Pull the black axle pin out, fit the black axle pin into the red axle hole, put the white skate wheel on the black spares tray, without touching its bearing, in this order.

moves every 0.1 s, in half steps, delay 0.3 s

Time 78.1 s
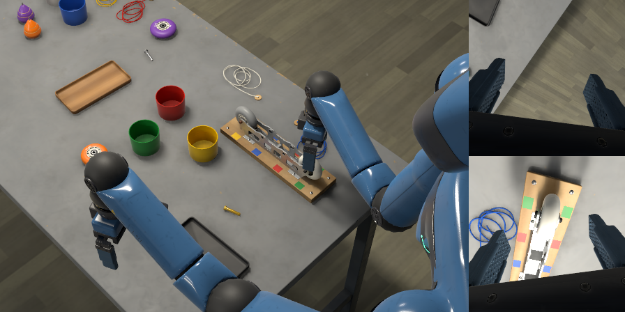C553 R542878536500600500465500406094e576834465 L438832442500600500465500406094e494798391

hold
B500498499
B498492498
B497485495
B495478493
B494471491
B492465489
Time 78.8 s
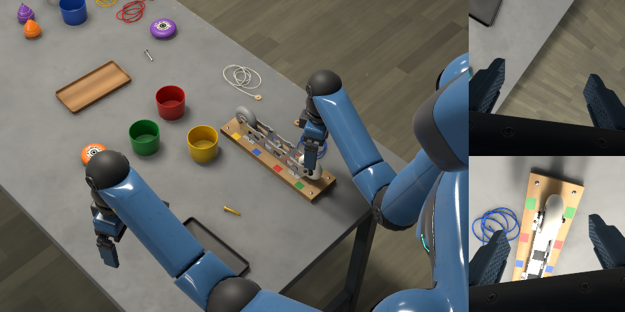C553 R544878538500600500464501407094e578834467 L440832445500600500464500407094e496798394

B491460487
B490457486
B490455485
B490454485
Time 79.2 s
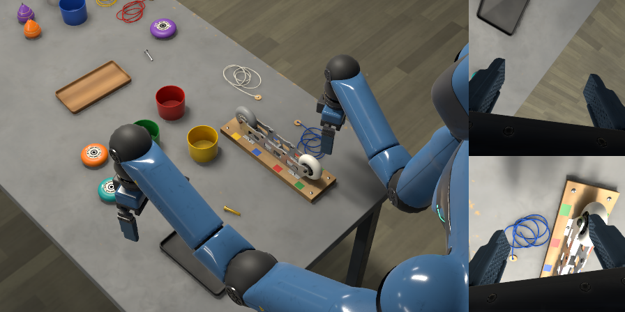C553 R558878553500600500461500408094e589834480 L451832464500600500461500408094e505798410

B490453485
B490454485
B490456486
B491460487
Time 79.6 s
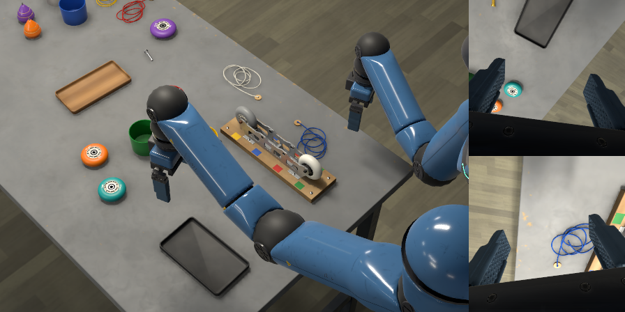C553 R578878571500600500457500410094e605834497 L466832487500600500457500410094e517798431

B493465488
B494471490
B495477493
B496484495
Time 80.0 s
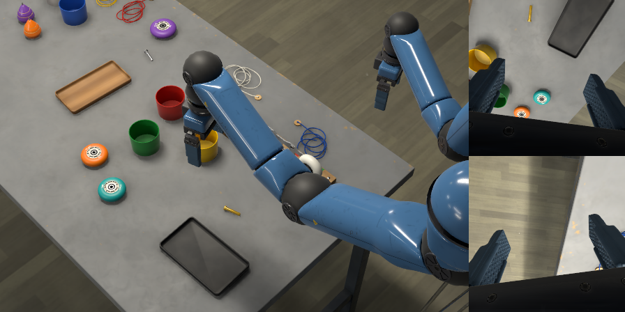C553 R596878587500600500453500412094e620834512 L481831508500600500453500412094e530798449

L497500495 B498492497
hold
hold
hold
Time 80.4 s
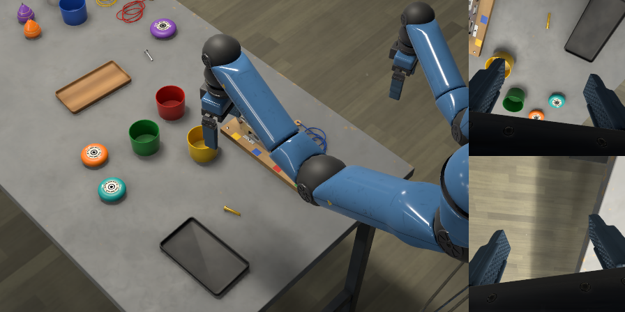C553 R603878593500600500452500412094e626834518 L488832516500600500452500412094e535798456

hold
hold
hold
R503504501 L503502501
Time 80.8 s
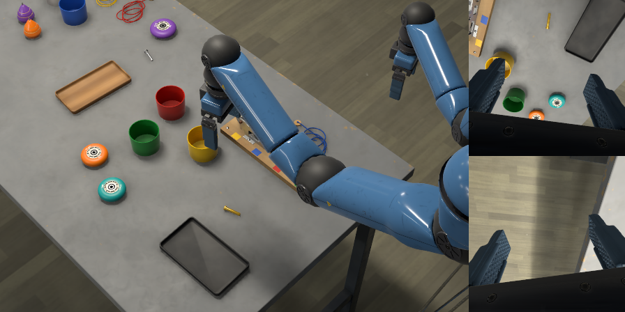C553 R603878592500600500452500412094e626834518 L487832515500600500452500412094e535798456

R500514500e500516500 L499514498e500514500
R499528498e500532500 L499530498e500532500
R499542498e500542500 L499544498e500542500
R500552500e501542497 L500552500e502546499
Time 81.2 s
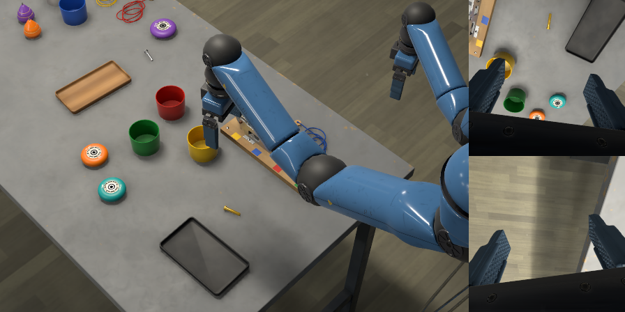C553 R603880593500600500452500413094e626835518 L487833516500600500452500413094e535799456

R500552500e501542497 L500550500e502544499
R500542500e500540500 L500542500e500540500
R500536500e500540500 L502536499e500538500
R502534499e500540500 L502536499e500540500
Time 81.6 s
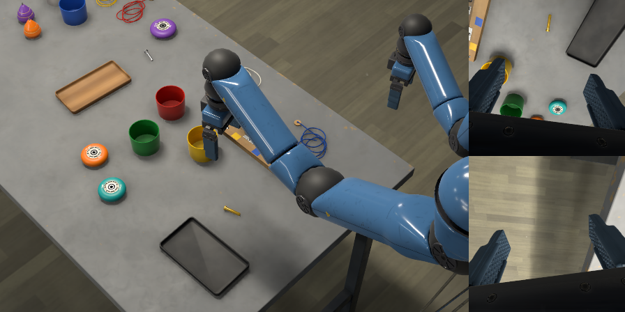C553 R603890593500600500452500412094e626844517 L487844515500600500452500413094e535809456

R501538497e500540500 L500540500e500540500
R499540498e500540500 L500538500e500540500
R500532500e499540503 L500530500e498538501
R501516502e499528503 L500514500e498526501
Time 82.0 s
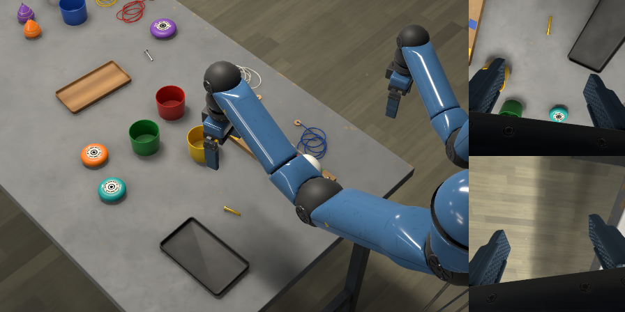C553 R603899593500600500452500413094e626853517 L487852515500600500452500413094e535818456

hold
R500498500
hold
hold
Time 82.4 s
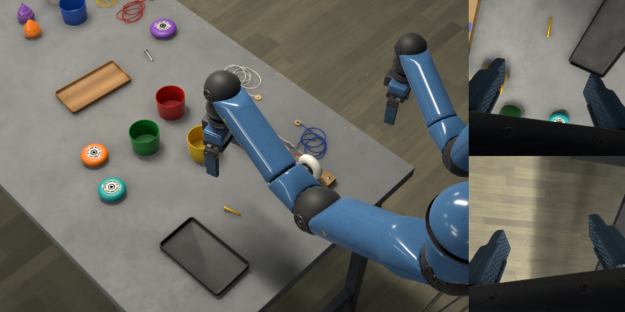C553 R603903593500600500452500412094e626859518 L487856515500600500452500413094e535823456

R494498494498500504500 L504506502502506499500
R483494490496502508500 L508514504506514498500
R471488481492502513500 L514520507509522496500
R461482473488502518500 L520526508512530497500
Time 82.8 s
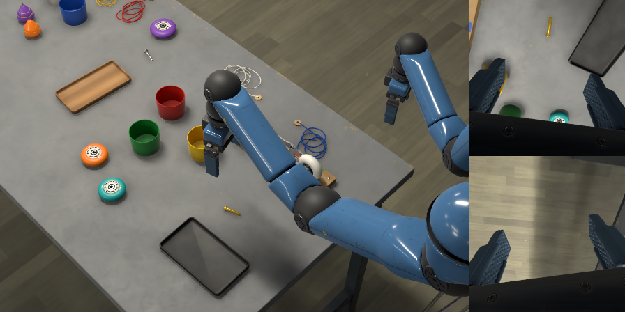C553 R602903592499600499452499412094e626859518 L487857515500600501450501413094e535823456

R456480470486504522500 L521526510512534497500
R453480466485504524500 L521528510512534497500
R452480465485504524500 L521526510514534496500
R453482466484504523500 L523526509514534496500
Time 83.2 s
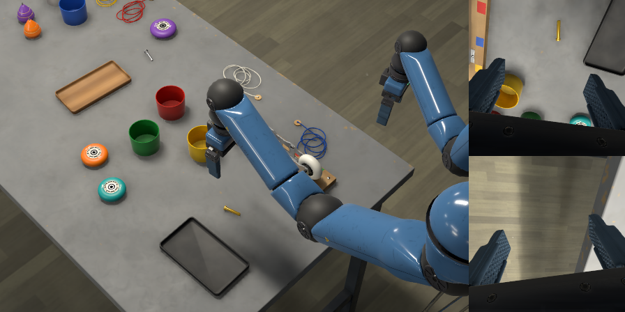C553 R594900587487599491450486414094e626859518 L491862517504600508433509426094e537828453

R455482465484504523500 L523524509515532497500
R456482467484504523500 L526524509516532499500
R458484466481506522500 L526522509517534501500
R459484467481506522460 L524522508517534501492
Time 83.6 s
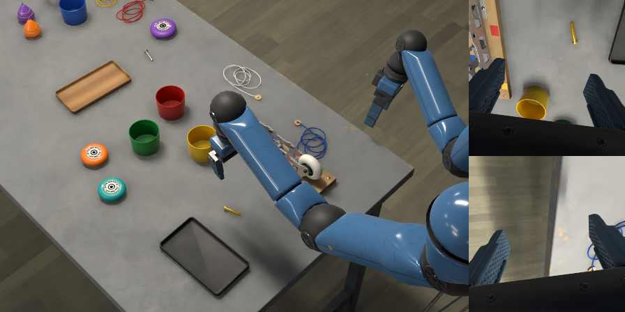C553 R584895579469593481452467419094e626859517 L496868520509598517417517447094e539832450

R462486468483506521460 L524520508519532499500
R462486468483506521460 L526520507519532499500
R464486468480506521500 L526518507517530501500
R467486469480506521460 L526516507518530502500
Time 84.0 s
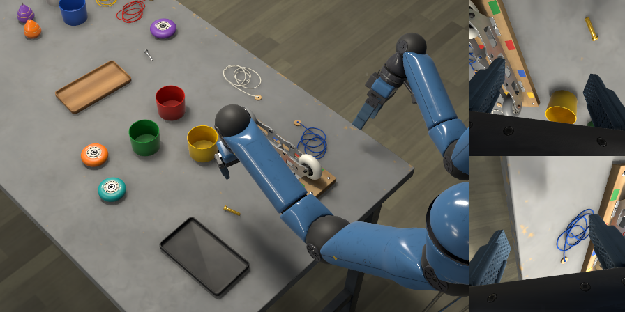C553 R575892572454584470455449426094e627859515 L501873522515595527406522473094e542837446

R468486471480506521460 L529518507521530503500
R469486472480506521465 L529518507521530503500
R471488474479506519500 L528516505521530503500
R472488473481506518500 L528514503522530504500
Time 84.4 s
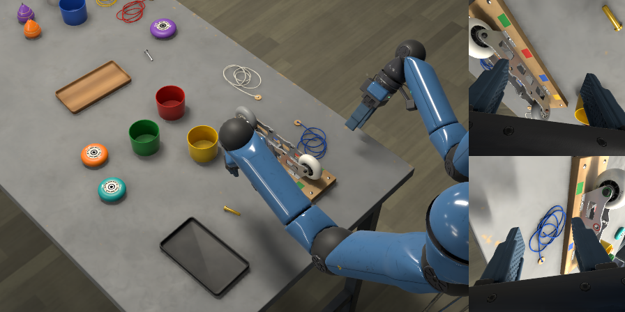C553 R568889565441570461461433437043e627860513 L507877524521591536403523499086e545842442

R473488475481506518500 L528514503523528506500
R474488476479506519500 L528514503523526506500
R477490480479506519500 L528512503523526506500
R481490482478506517500 L528512503524526508500
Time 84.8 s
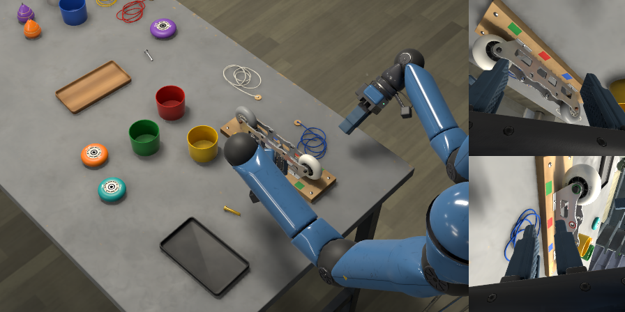C553 R561887559430555454469419450022e628860511 L513880525527585546404517524086e548846438

R483490482478506517500 L528512503526526509500
R483492482480506516500 L530510502527524508500
R484492484478506517500 L529508500527524508500
R487492487478506517500 L528508498527522511500
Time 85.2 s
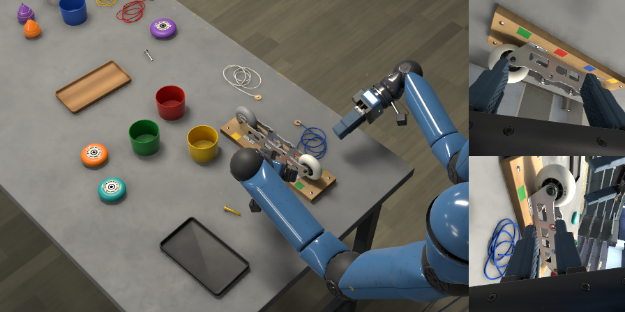C553 R557884555422537450478408466022e628861509 L520883525532578555411505545086e552850433

R489494491480506516500 L528506498527520511500
R492496491477506516500 L528506498529520512500
R491500489477506516500 L527502497531520513500
R487506487480506513500 L526500495529518514500
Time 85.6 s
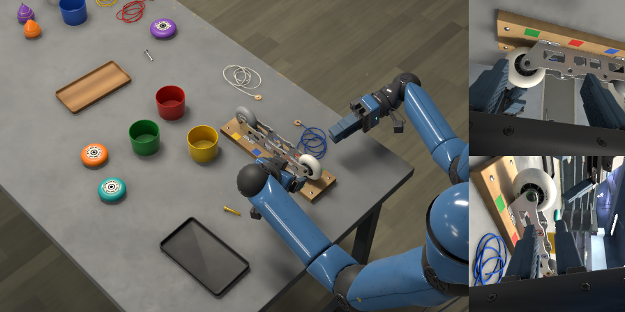C553 R553883552416519449489402483022e629861507 L526885525536568564420487559086e556854428

R479522480485504510500 L526500495529516514500
R475536473491502508500 L526502499528514513500
R475540473 L527512515520512508500
R474536476 L529524533512508507500
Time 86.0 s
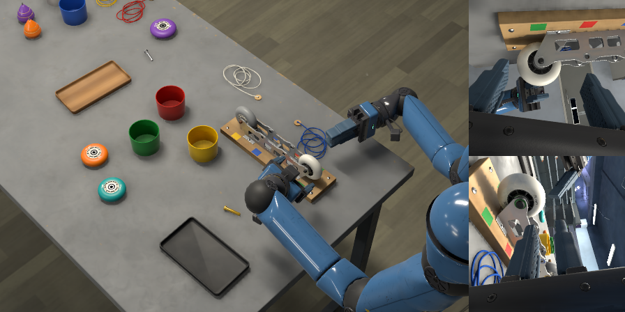C553 R550885549413502451498400498022e629861506 L532885525539557573432465564086e561857422

R479524480 L527524537
R486510486 L518520531
R492502491 L508510516
L504504502
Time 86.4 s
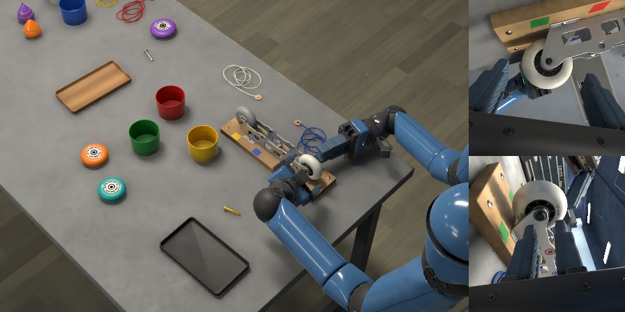C553 R545892544413500451500400500022e628861506 L538889530540551576438455564086e563857423

L502500499
hold
R499498498 L501500502
R492500496 L506508513502500499500
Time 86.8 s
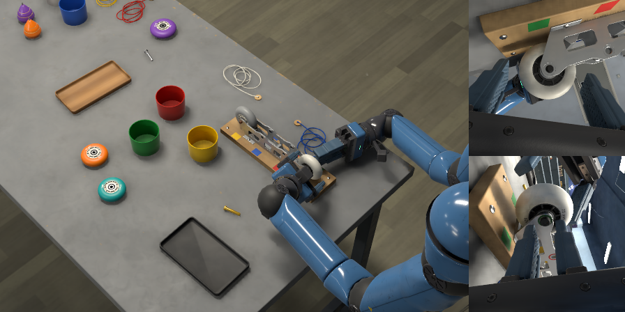C553 R544893543413500451500400500022e628861505 L539891532540552576438455564086e563857424

R488500493499498498500 L511516524
R491498494 L510514522501498502500
L504506514501498502500
hold
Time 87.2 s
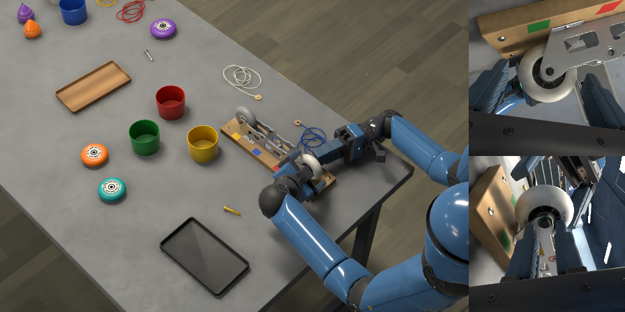C553 R542893542413500450500400500022e627861505 L540893535541551576437455564086e562856426

hold
R499500498498500501478 L501500497500500500480
hold
hold
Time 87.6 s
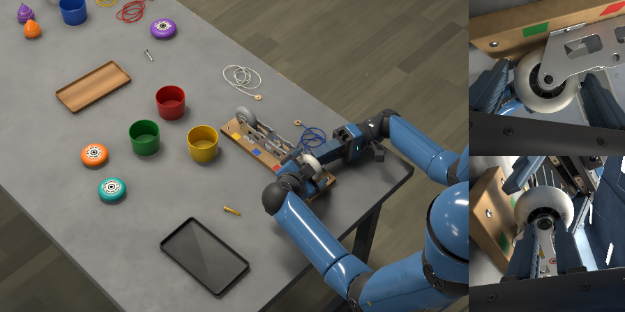C553 R542893542413501450499400500022e627861505 L541894537540551576437454563086e562856426

hold
hold
hold
R499498498 L501500497500500500492
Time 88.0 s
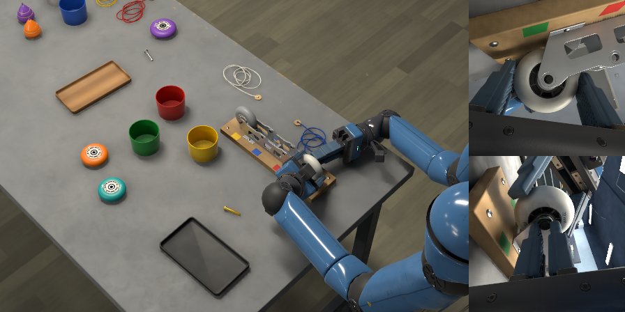C553 R542893542413500450500400501010e627861505 L541894537539551577437454563071e562856426

R502498503
R507498507
R513498513 L501500497499500498504
R519498518
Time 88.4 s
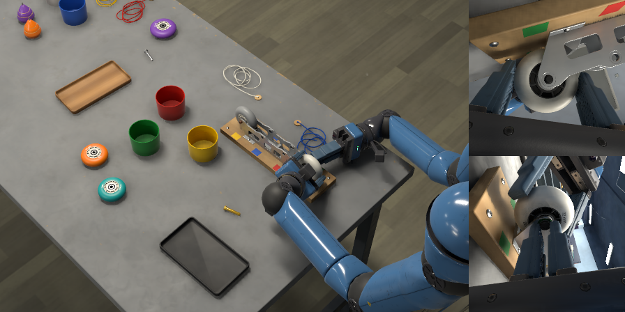C553 R542893542414500450499400501010e627861506 L541894537539551577437454563070e563856426

R522498522
R524498525
R529498529
R531498532
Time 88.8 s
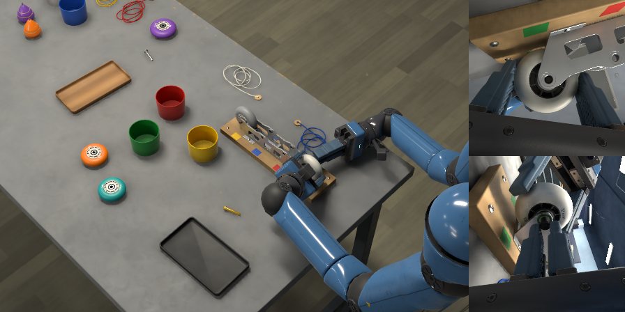C553 R545893544414500450500400501010e627861507 L541894537540550577437455563070e562856426

R528498527
R518500519
R504500514
R497500507
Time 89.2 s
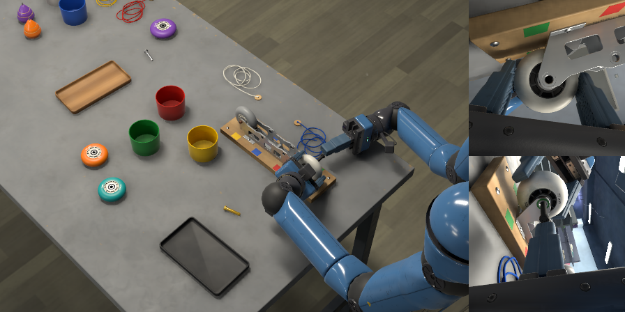C553 R551892550413500450500400501000e627860511 L541894537540551577437455563071e563856426

hold
hold
hold
hold
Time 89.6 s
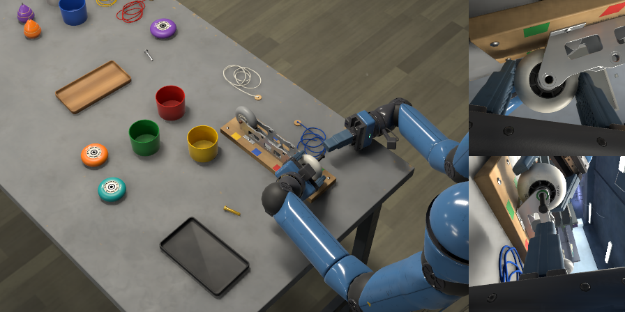C553 R551893552413500450500400501000e627860513 L541894537540551577437455563071e563856426

hold
hold
hold
R500500500500500500520
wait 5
R501498497
R497498492
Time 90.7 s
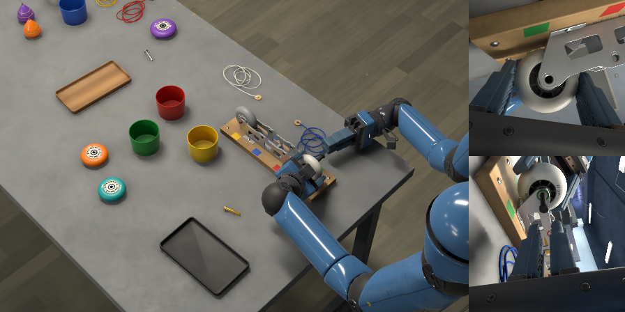C553 R551893552413500450500400501020e627860513 L541894537540551577437455563071e562856426

R492498488
R490500485
R488500482
R488500482501500502500
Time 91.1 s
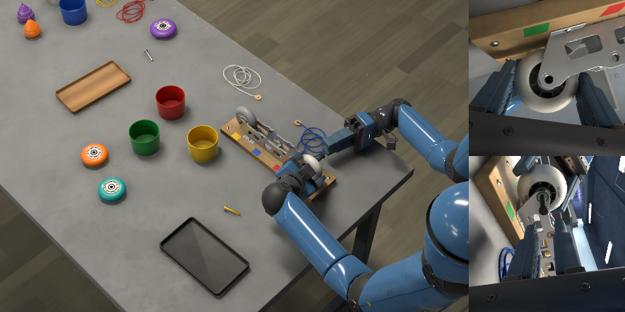C553 R550893551413500450500400501020e627860512 L541894537540551577437455563071e562856426

R490498485
R493498490
hold
hold
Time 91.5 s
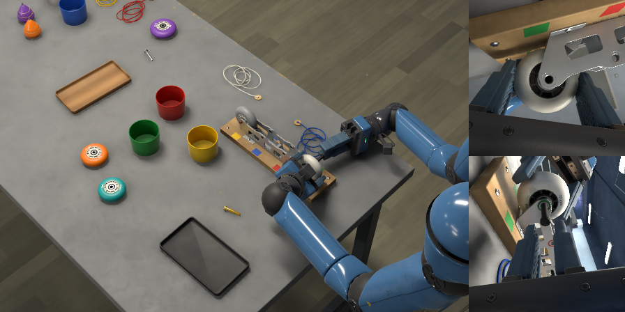C553 R548893547413500450500400500020e627861509 L541894537540551577437455563071e562856426

hold
R502500499502500499480
hold
hold
hold
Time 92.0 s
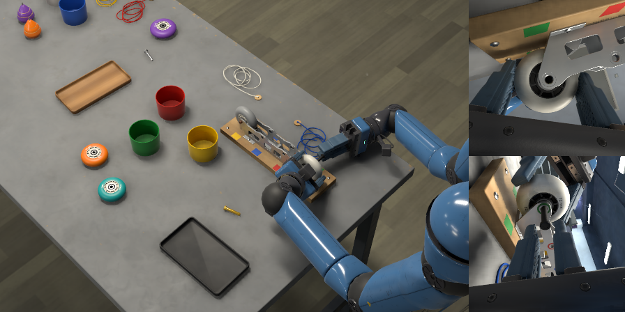C553 R547893547413500450500400500020e627861508 L541894537540551577437455563071e562856426

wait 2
R500498500
R504498502
R506498506
R508498509
R511498509 L499498498
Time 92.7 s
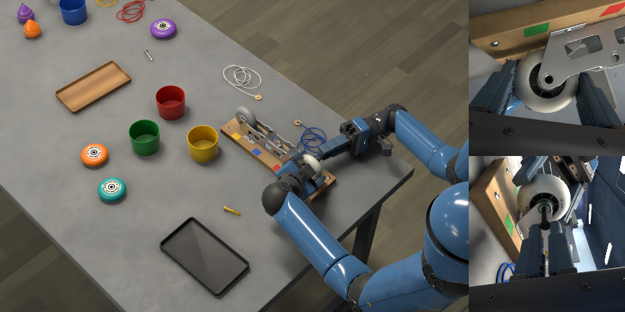C553 R547893547413500450500400500011e627861508 L541894537540551577437455563071e562856426

R515500512
R513500513
R512498511
R504498514 L500498500
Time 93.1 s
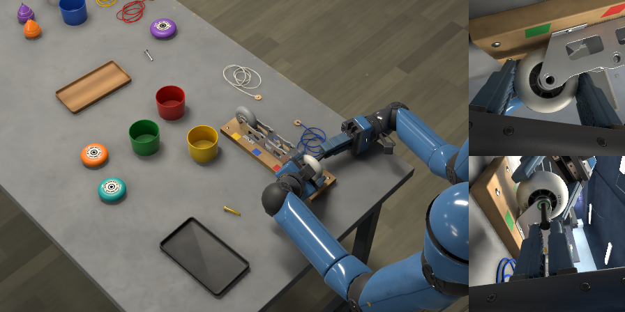C553 R549893549413500450500400500011e627861510 L541894537540551576437455563071e562856426

R488500522
R469500533 L500492500
R448500544 L500476500
R440500547 L500458500
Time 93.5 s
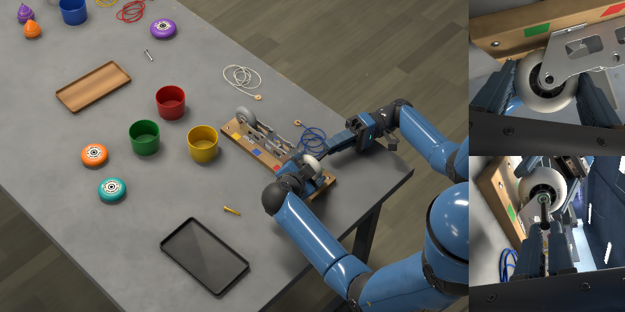C553 R551893552413500450500400500011e626860514 L541894537540551576437455563071e562856426

R449500539 L500442500
R467498522 L500436500
R487498509 L502442499
L501458497
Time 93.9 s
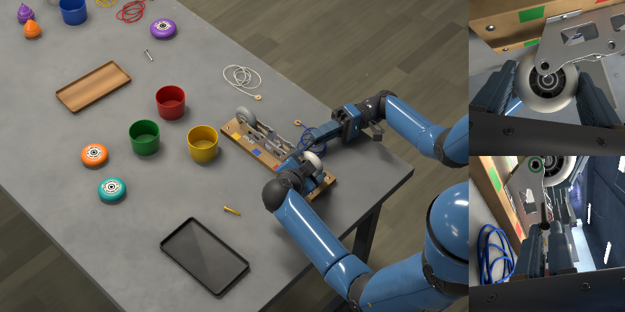C553 R540893561414500450500400500011e618854527 L541887537540551576437455563071e563856426

L502480499
hold
hold
hold
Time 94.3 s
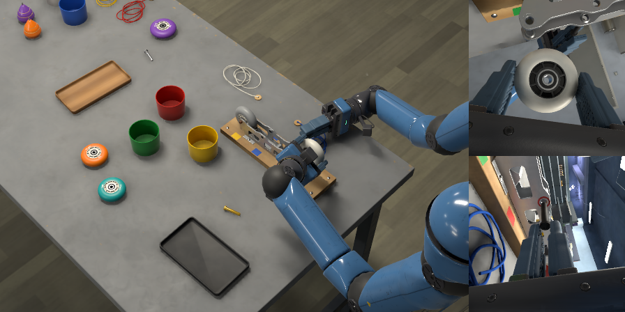C553 R537893563413500450500400500011e617853529 L541877537540551576437455563071e562856426

R498500497498504501500 L493500497498500504500
R497500495 L487500492496498508500
R496498493498504501500 L478500486491498516500
R492498491 L469504482487500521500
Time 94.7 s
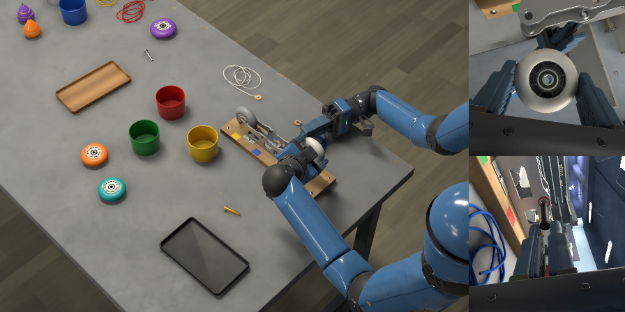C553 R537893563413500450500400500011e617853528 L541877537540551576437455563071e562856427

R487500487 L458504477483500526500
R485500488 L452506472480498528500
R487500487 L447504468477498530500
R487500484 L443504466478500532500
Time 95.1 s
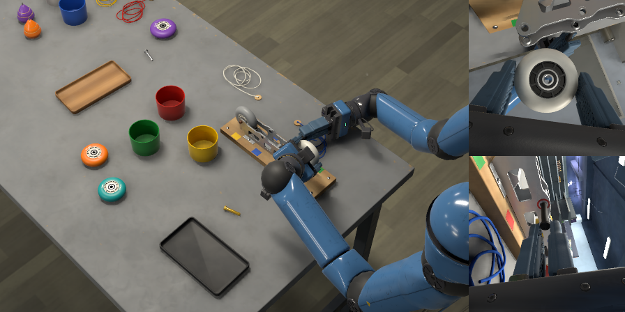C553 R535893561412499453500400501011e617854526 L535877534532562572443452566071e561855427

R486500486 L441504462478500532500
R482500483 L441504458477498530500
R483500485 L438502455476498528500
R484500487 L437504456476498528500
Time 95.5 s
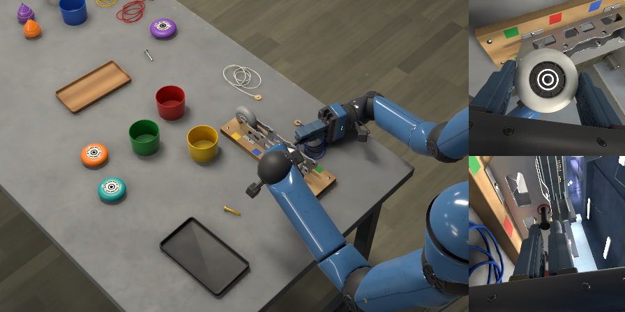C553 R533893559412499453501400501011e617855524 L524879527515578561453452574071e559854429

R482500483 L437506453474498529500
R481500482 L437508449473498528500
R482500483 L437510446475498527500
R483500485 L436514444473498528500
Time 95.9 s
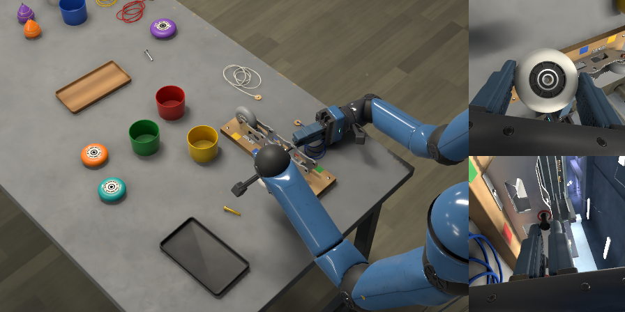C553 R531893557412499453501400501011e617856523 L510880517496589545462457582071e558853430

R486500490 L438520443472498526500
R489500491 L439524442472498526500
R495500496 L441528441472498526500
R500500500 L440532439471496524500
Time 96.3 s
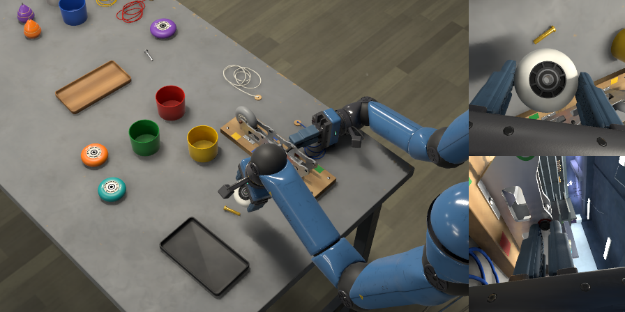C553 R529893555412499453500400501011e617856522 L497882505477594525469468589071e557853430

R500500500 L444532439471496524500
L449530442472496523500
L458526449476496521500
L466522456478496517500
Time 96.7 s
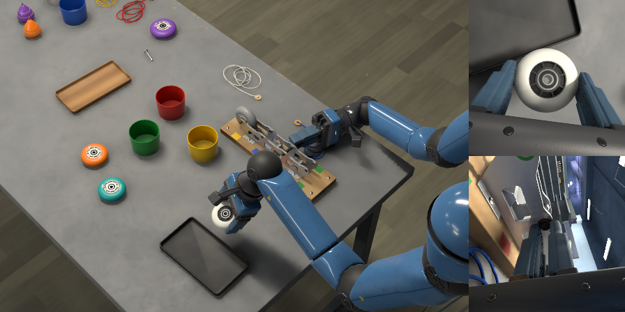C553 R529893555412499452500400501011e616856522 L484888492459591504471483594071e557853429

L476516468483498511500
L484510480489500509500
L491504489
L498500497498500501500
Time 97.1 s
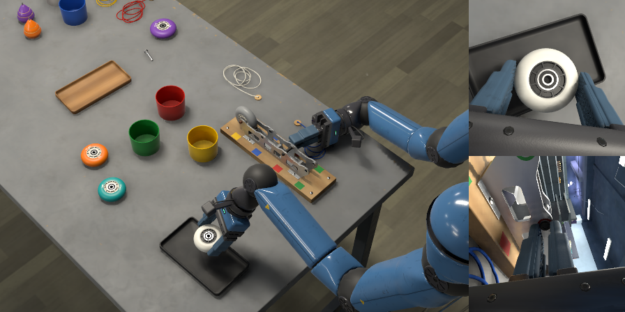C553 R529893555412499452500400501011e617856522 L475894481447584486470496595071e557854428

hold
hold
hold
R500500500500500500510
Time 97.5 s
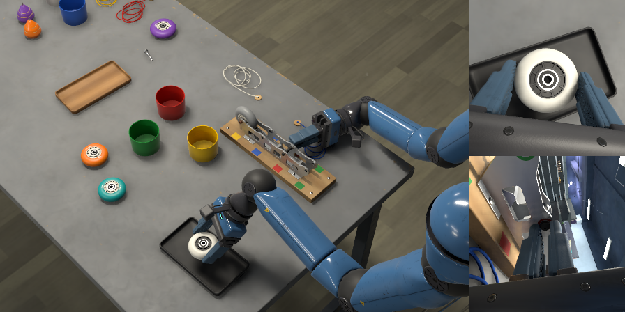C553 R529893555412499452500400501011e617856522 L474895479445582484470499595071e557854427

R500500500500500500506
hold
hold
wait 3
R501498502
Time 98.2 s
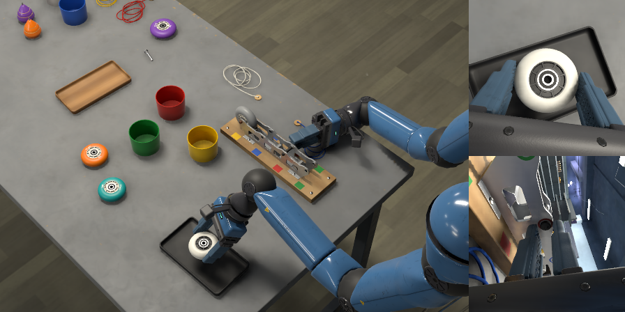C553 R529893555412499452500400501017e617856522 L474895479445582484470499595071e557854427

R501498502500500500483
hold
hold
hold
hold
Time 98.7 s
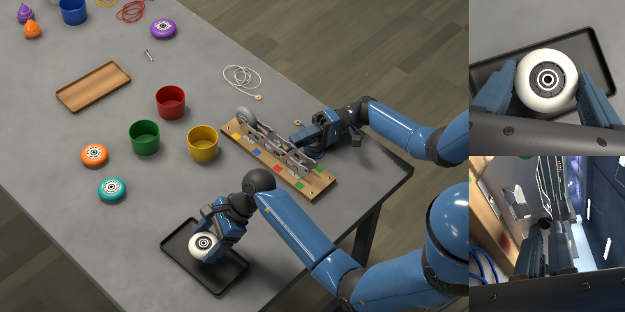C553 R529893555412499452500400501011e616856522 L474895479445582484470499595071e557854427

R496500493
R491500489
R491500489
hold
R498500497
R504500502
hold
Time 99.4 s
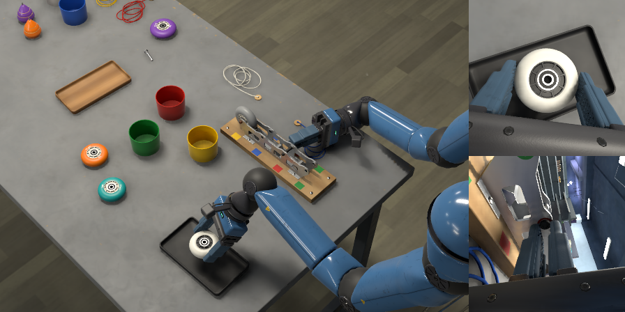C553 R529893555412499453501400501011e617856522 L474895480445582484470499595071e557854428

hold
hold
hold
hold
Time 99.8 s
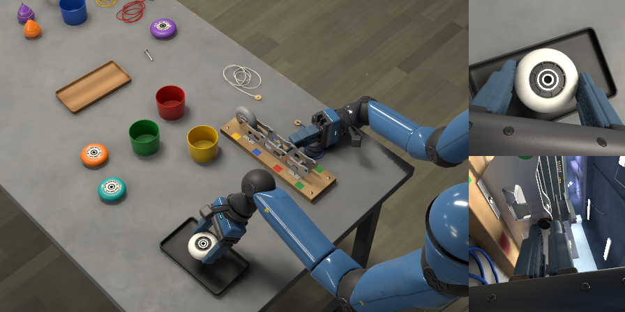C553 R529893555412499452500400501011e616856522 L474895479445582484470499595071e557854427

R501500502500500500513
hold
hold
hold
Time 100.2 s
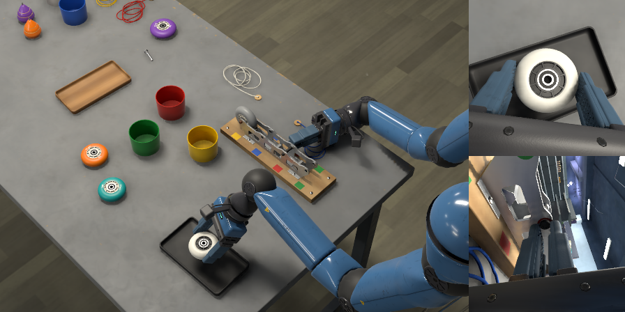C553 R529893555412499452501400501011e616856522 L474895479445582484470499595071e557854427

R502498499
hold
R506498506 L500504500500502500500
R521496520 L501514502500506500500
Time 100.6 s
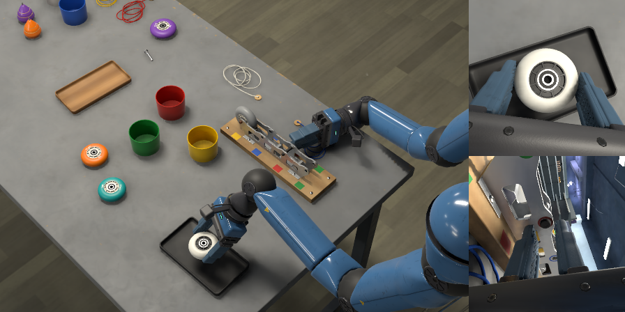C553 R529893556412499452501400501024e617856522 L474895479445582484470499595071e557854427

R534480533500500500536 L501522504500510500500
R542452542 L501528504500514500500
R540442538 L502528503503512501500
R529450526 L503524501
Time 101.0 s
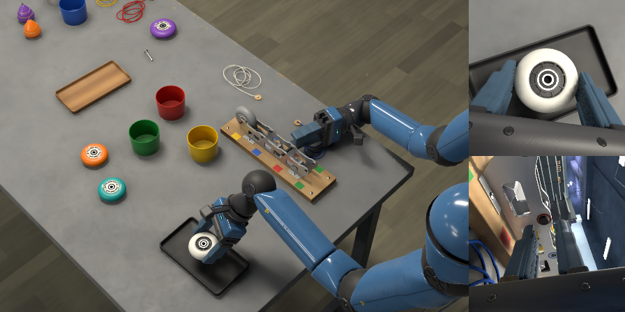C553 R532892558412499453500400501024e618855524 L474897479444582485473499596071e558854427

R516466513 L500520500500502500500
L500516500
R501498502 L500510500
hold
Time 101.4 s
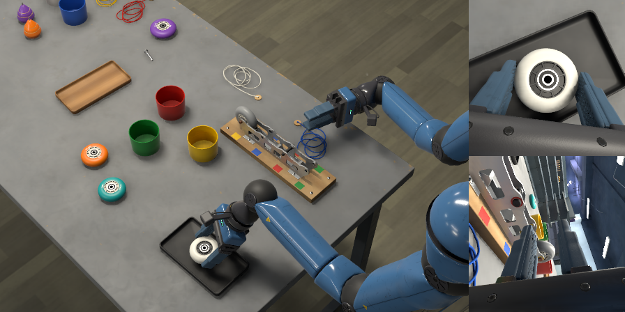C553 R540881566412499453500400501042e621856524 L474903480444582490479498598071e559855425

hold
hold
L500500500500500500511
hold
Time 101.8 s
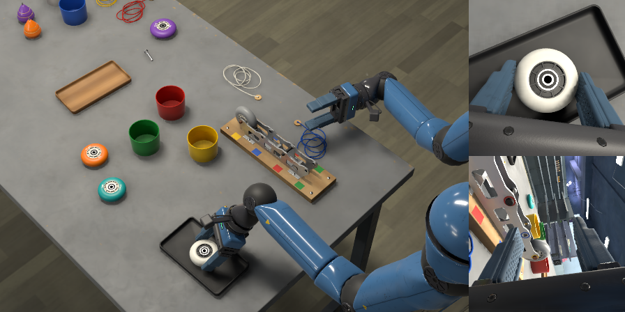C553 R540880566412499452500400501060e621856524 L474905480444582490480498598071e559855425

hold
hold
L500498500
L500486500
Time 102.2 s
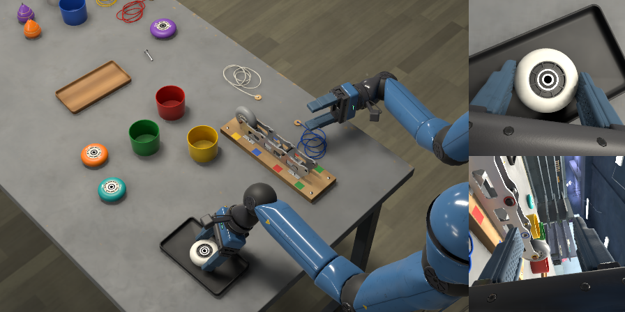C553 R540880566412499452500400501060e621856524 L474905480444582490480499598081e559855425

L502472499
L504456499
L508442502
L514434503
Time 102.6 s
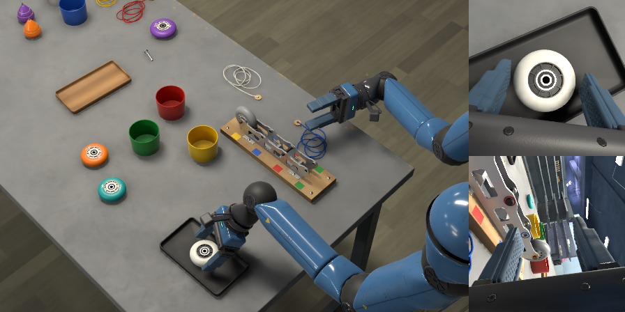C553 R540880566412499452500400501060e621856524 L474902480444582490480499598082e559855425

L518434502
L516448502
L508466502
L503484501
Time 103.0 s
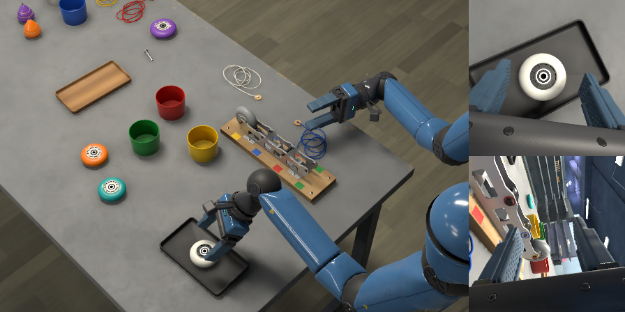C553 R540880566412499452500400501060e621856524 L477888481444582490480498598082e560855426

L500494500
hold
hold
hold
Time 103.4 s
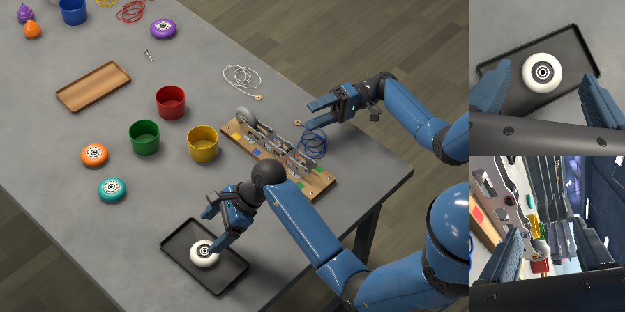C553 R540880566412499452500400501060e621856524 L478884481444582490480498598082e559855426

hold
hold
hold
hold
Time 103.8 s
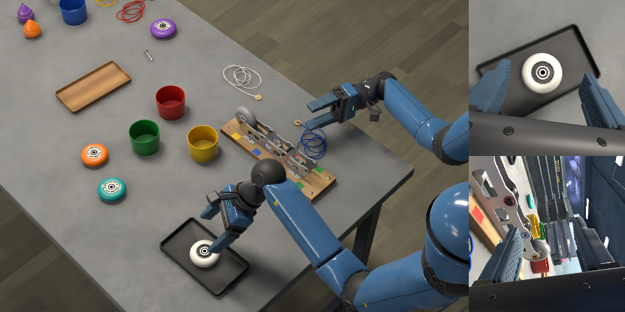C553 R540880566412499452500400501060e621856524 L478884481444582490480498598082e559855426

hold
hold
hold
hold
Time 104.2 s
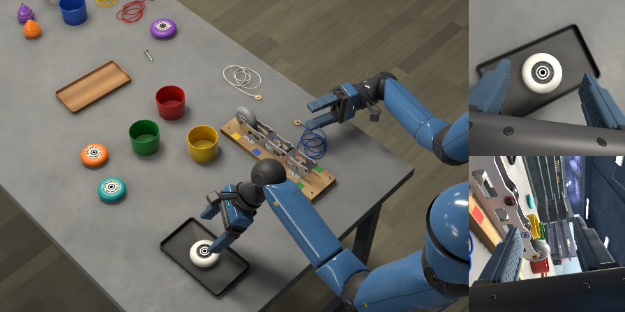C553 R540880566412499452500400501060e621856524 L478884481444582490480498598082e559855426

done
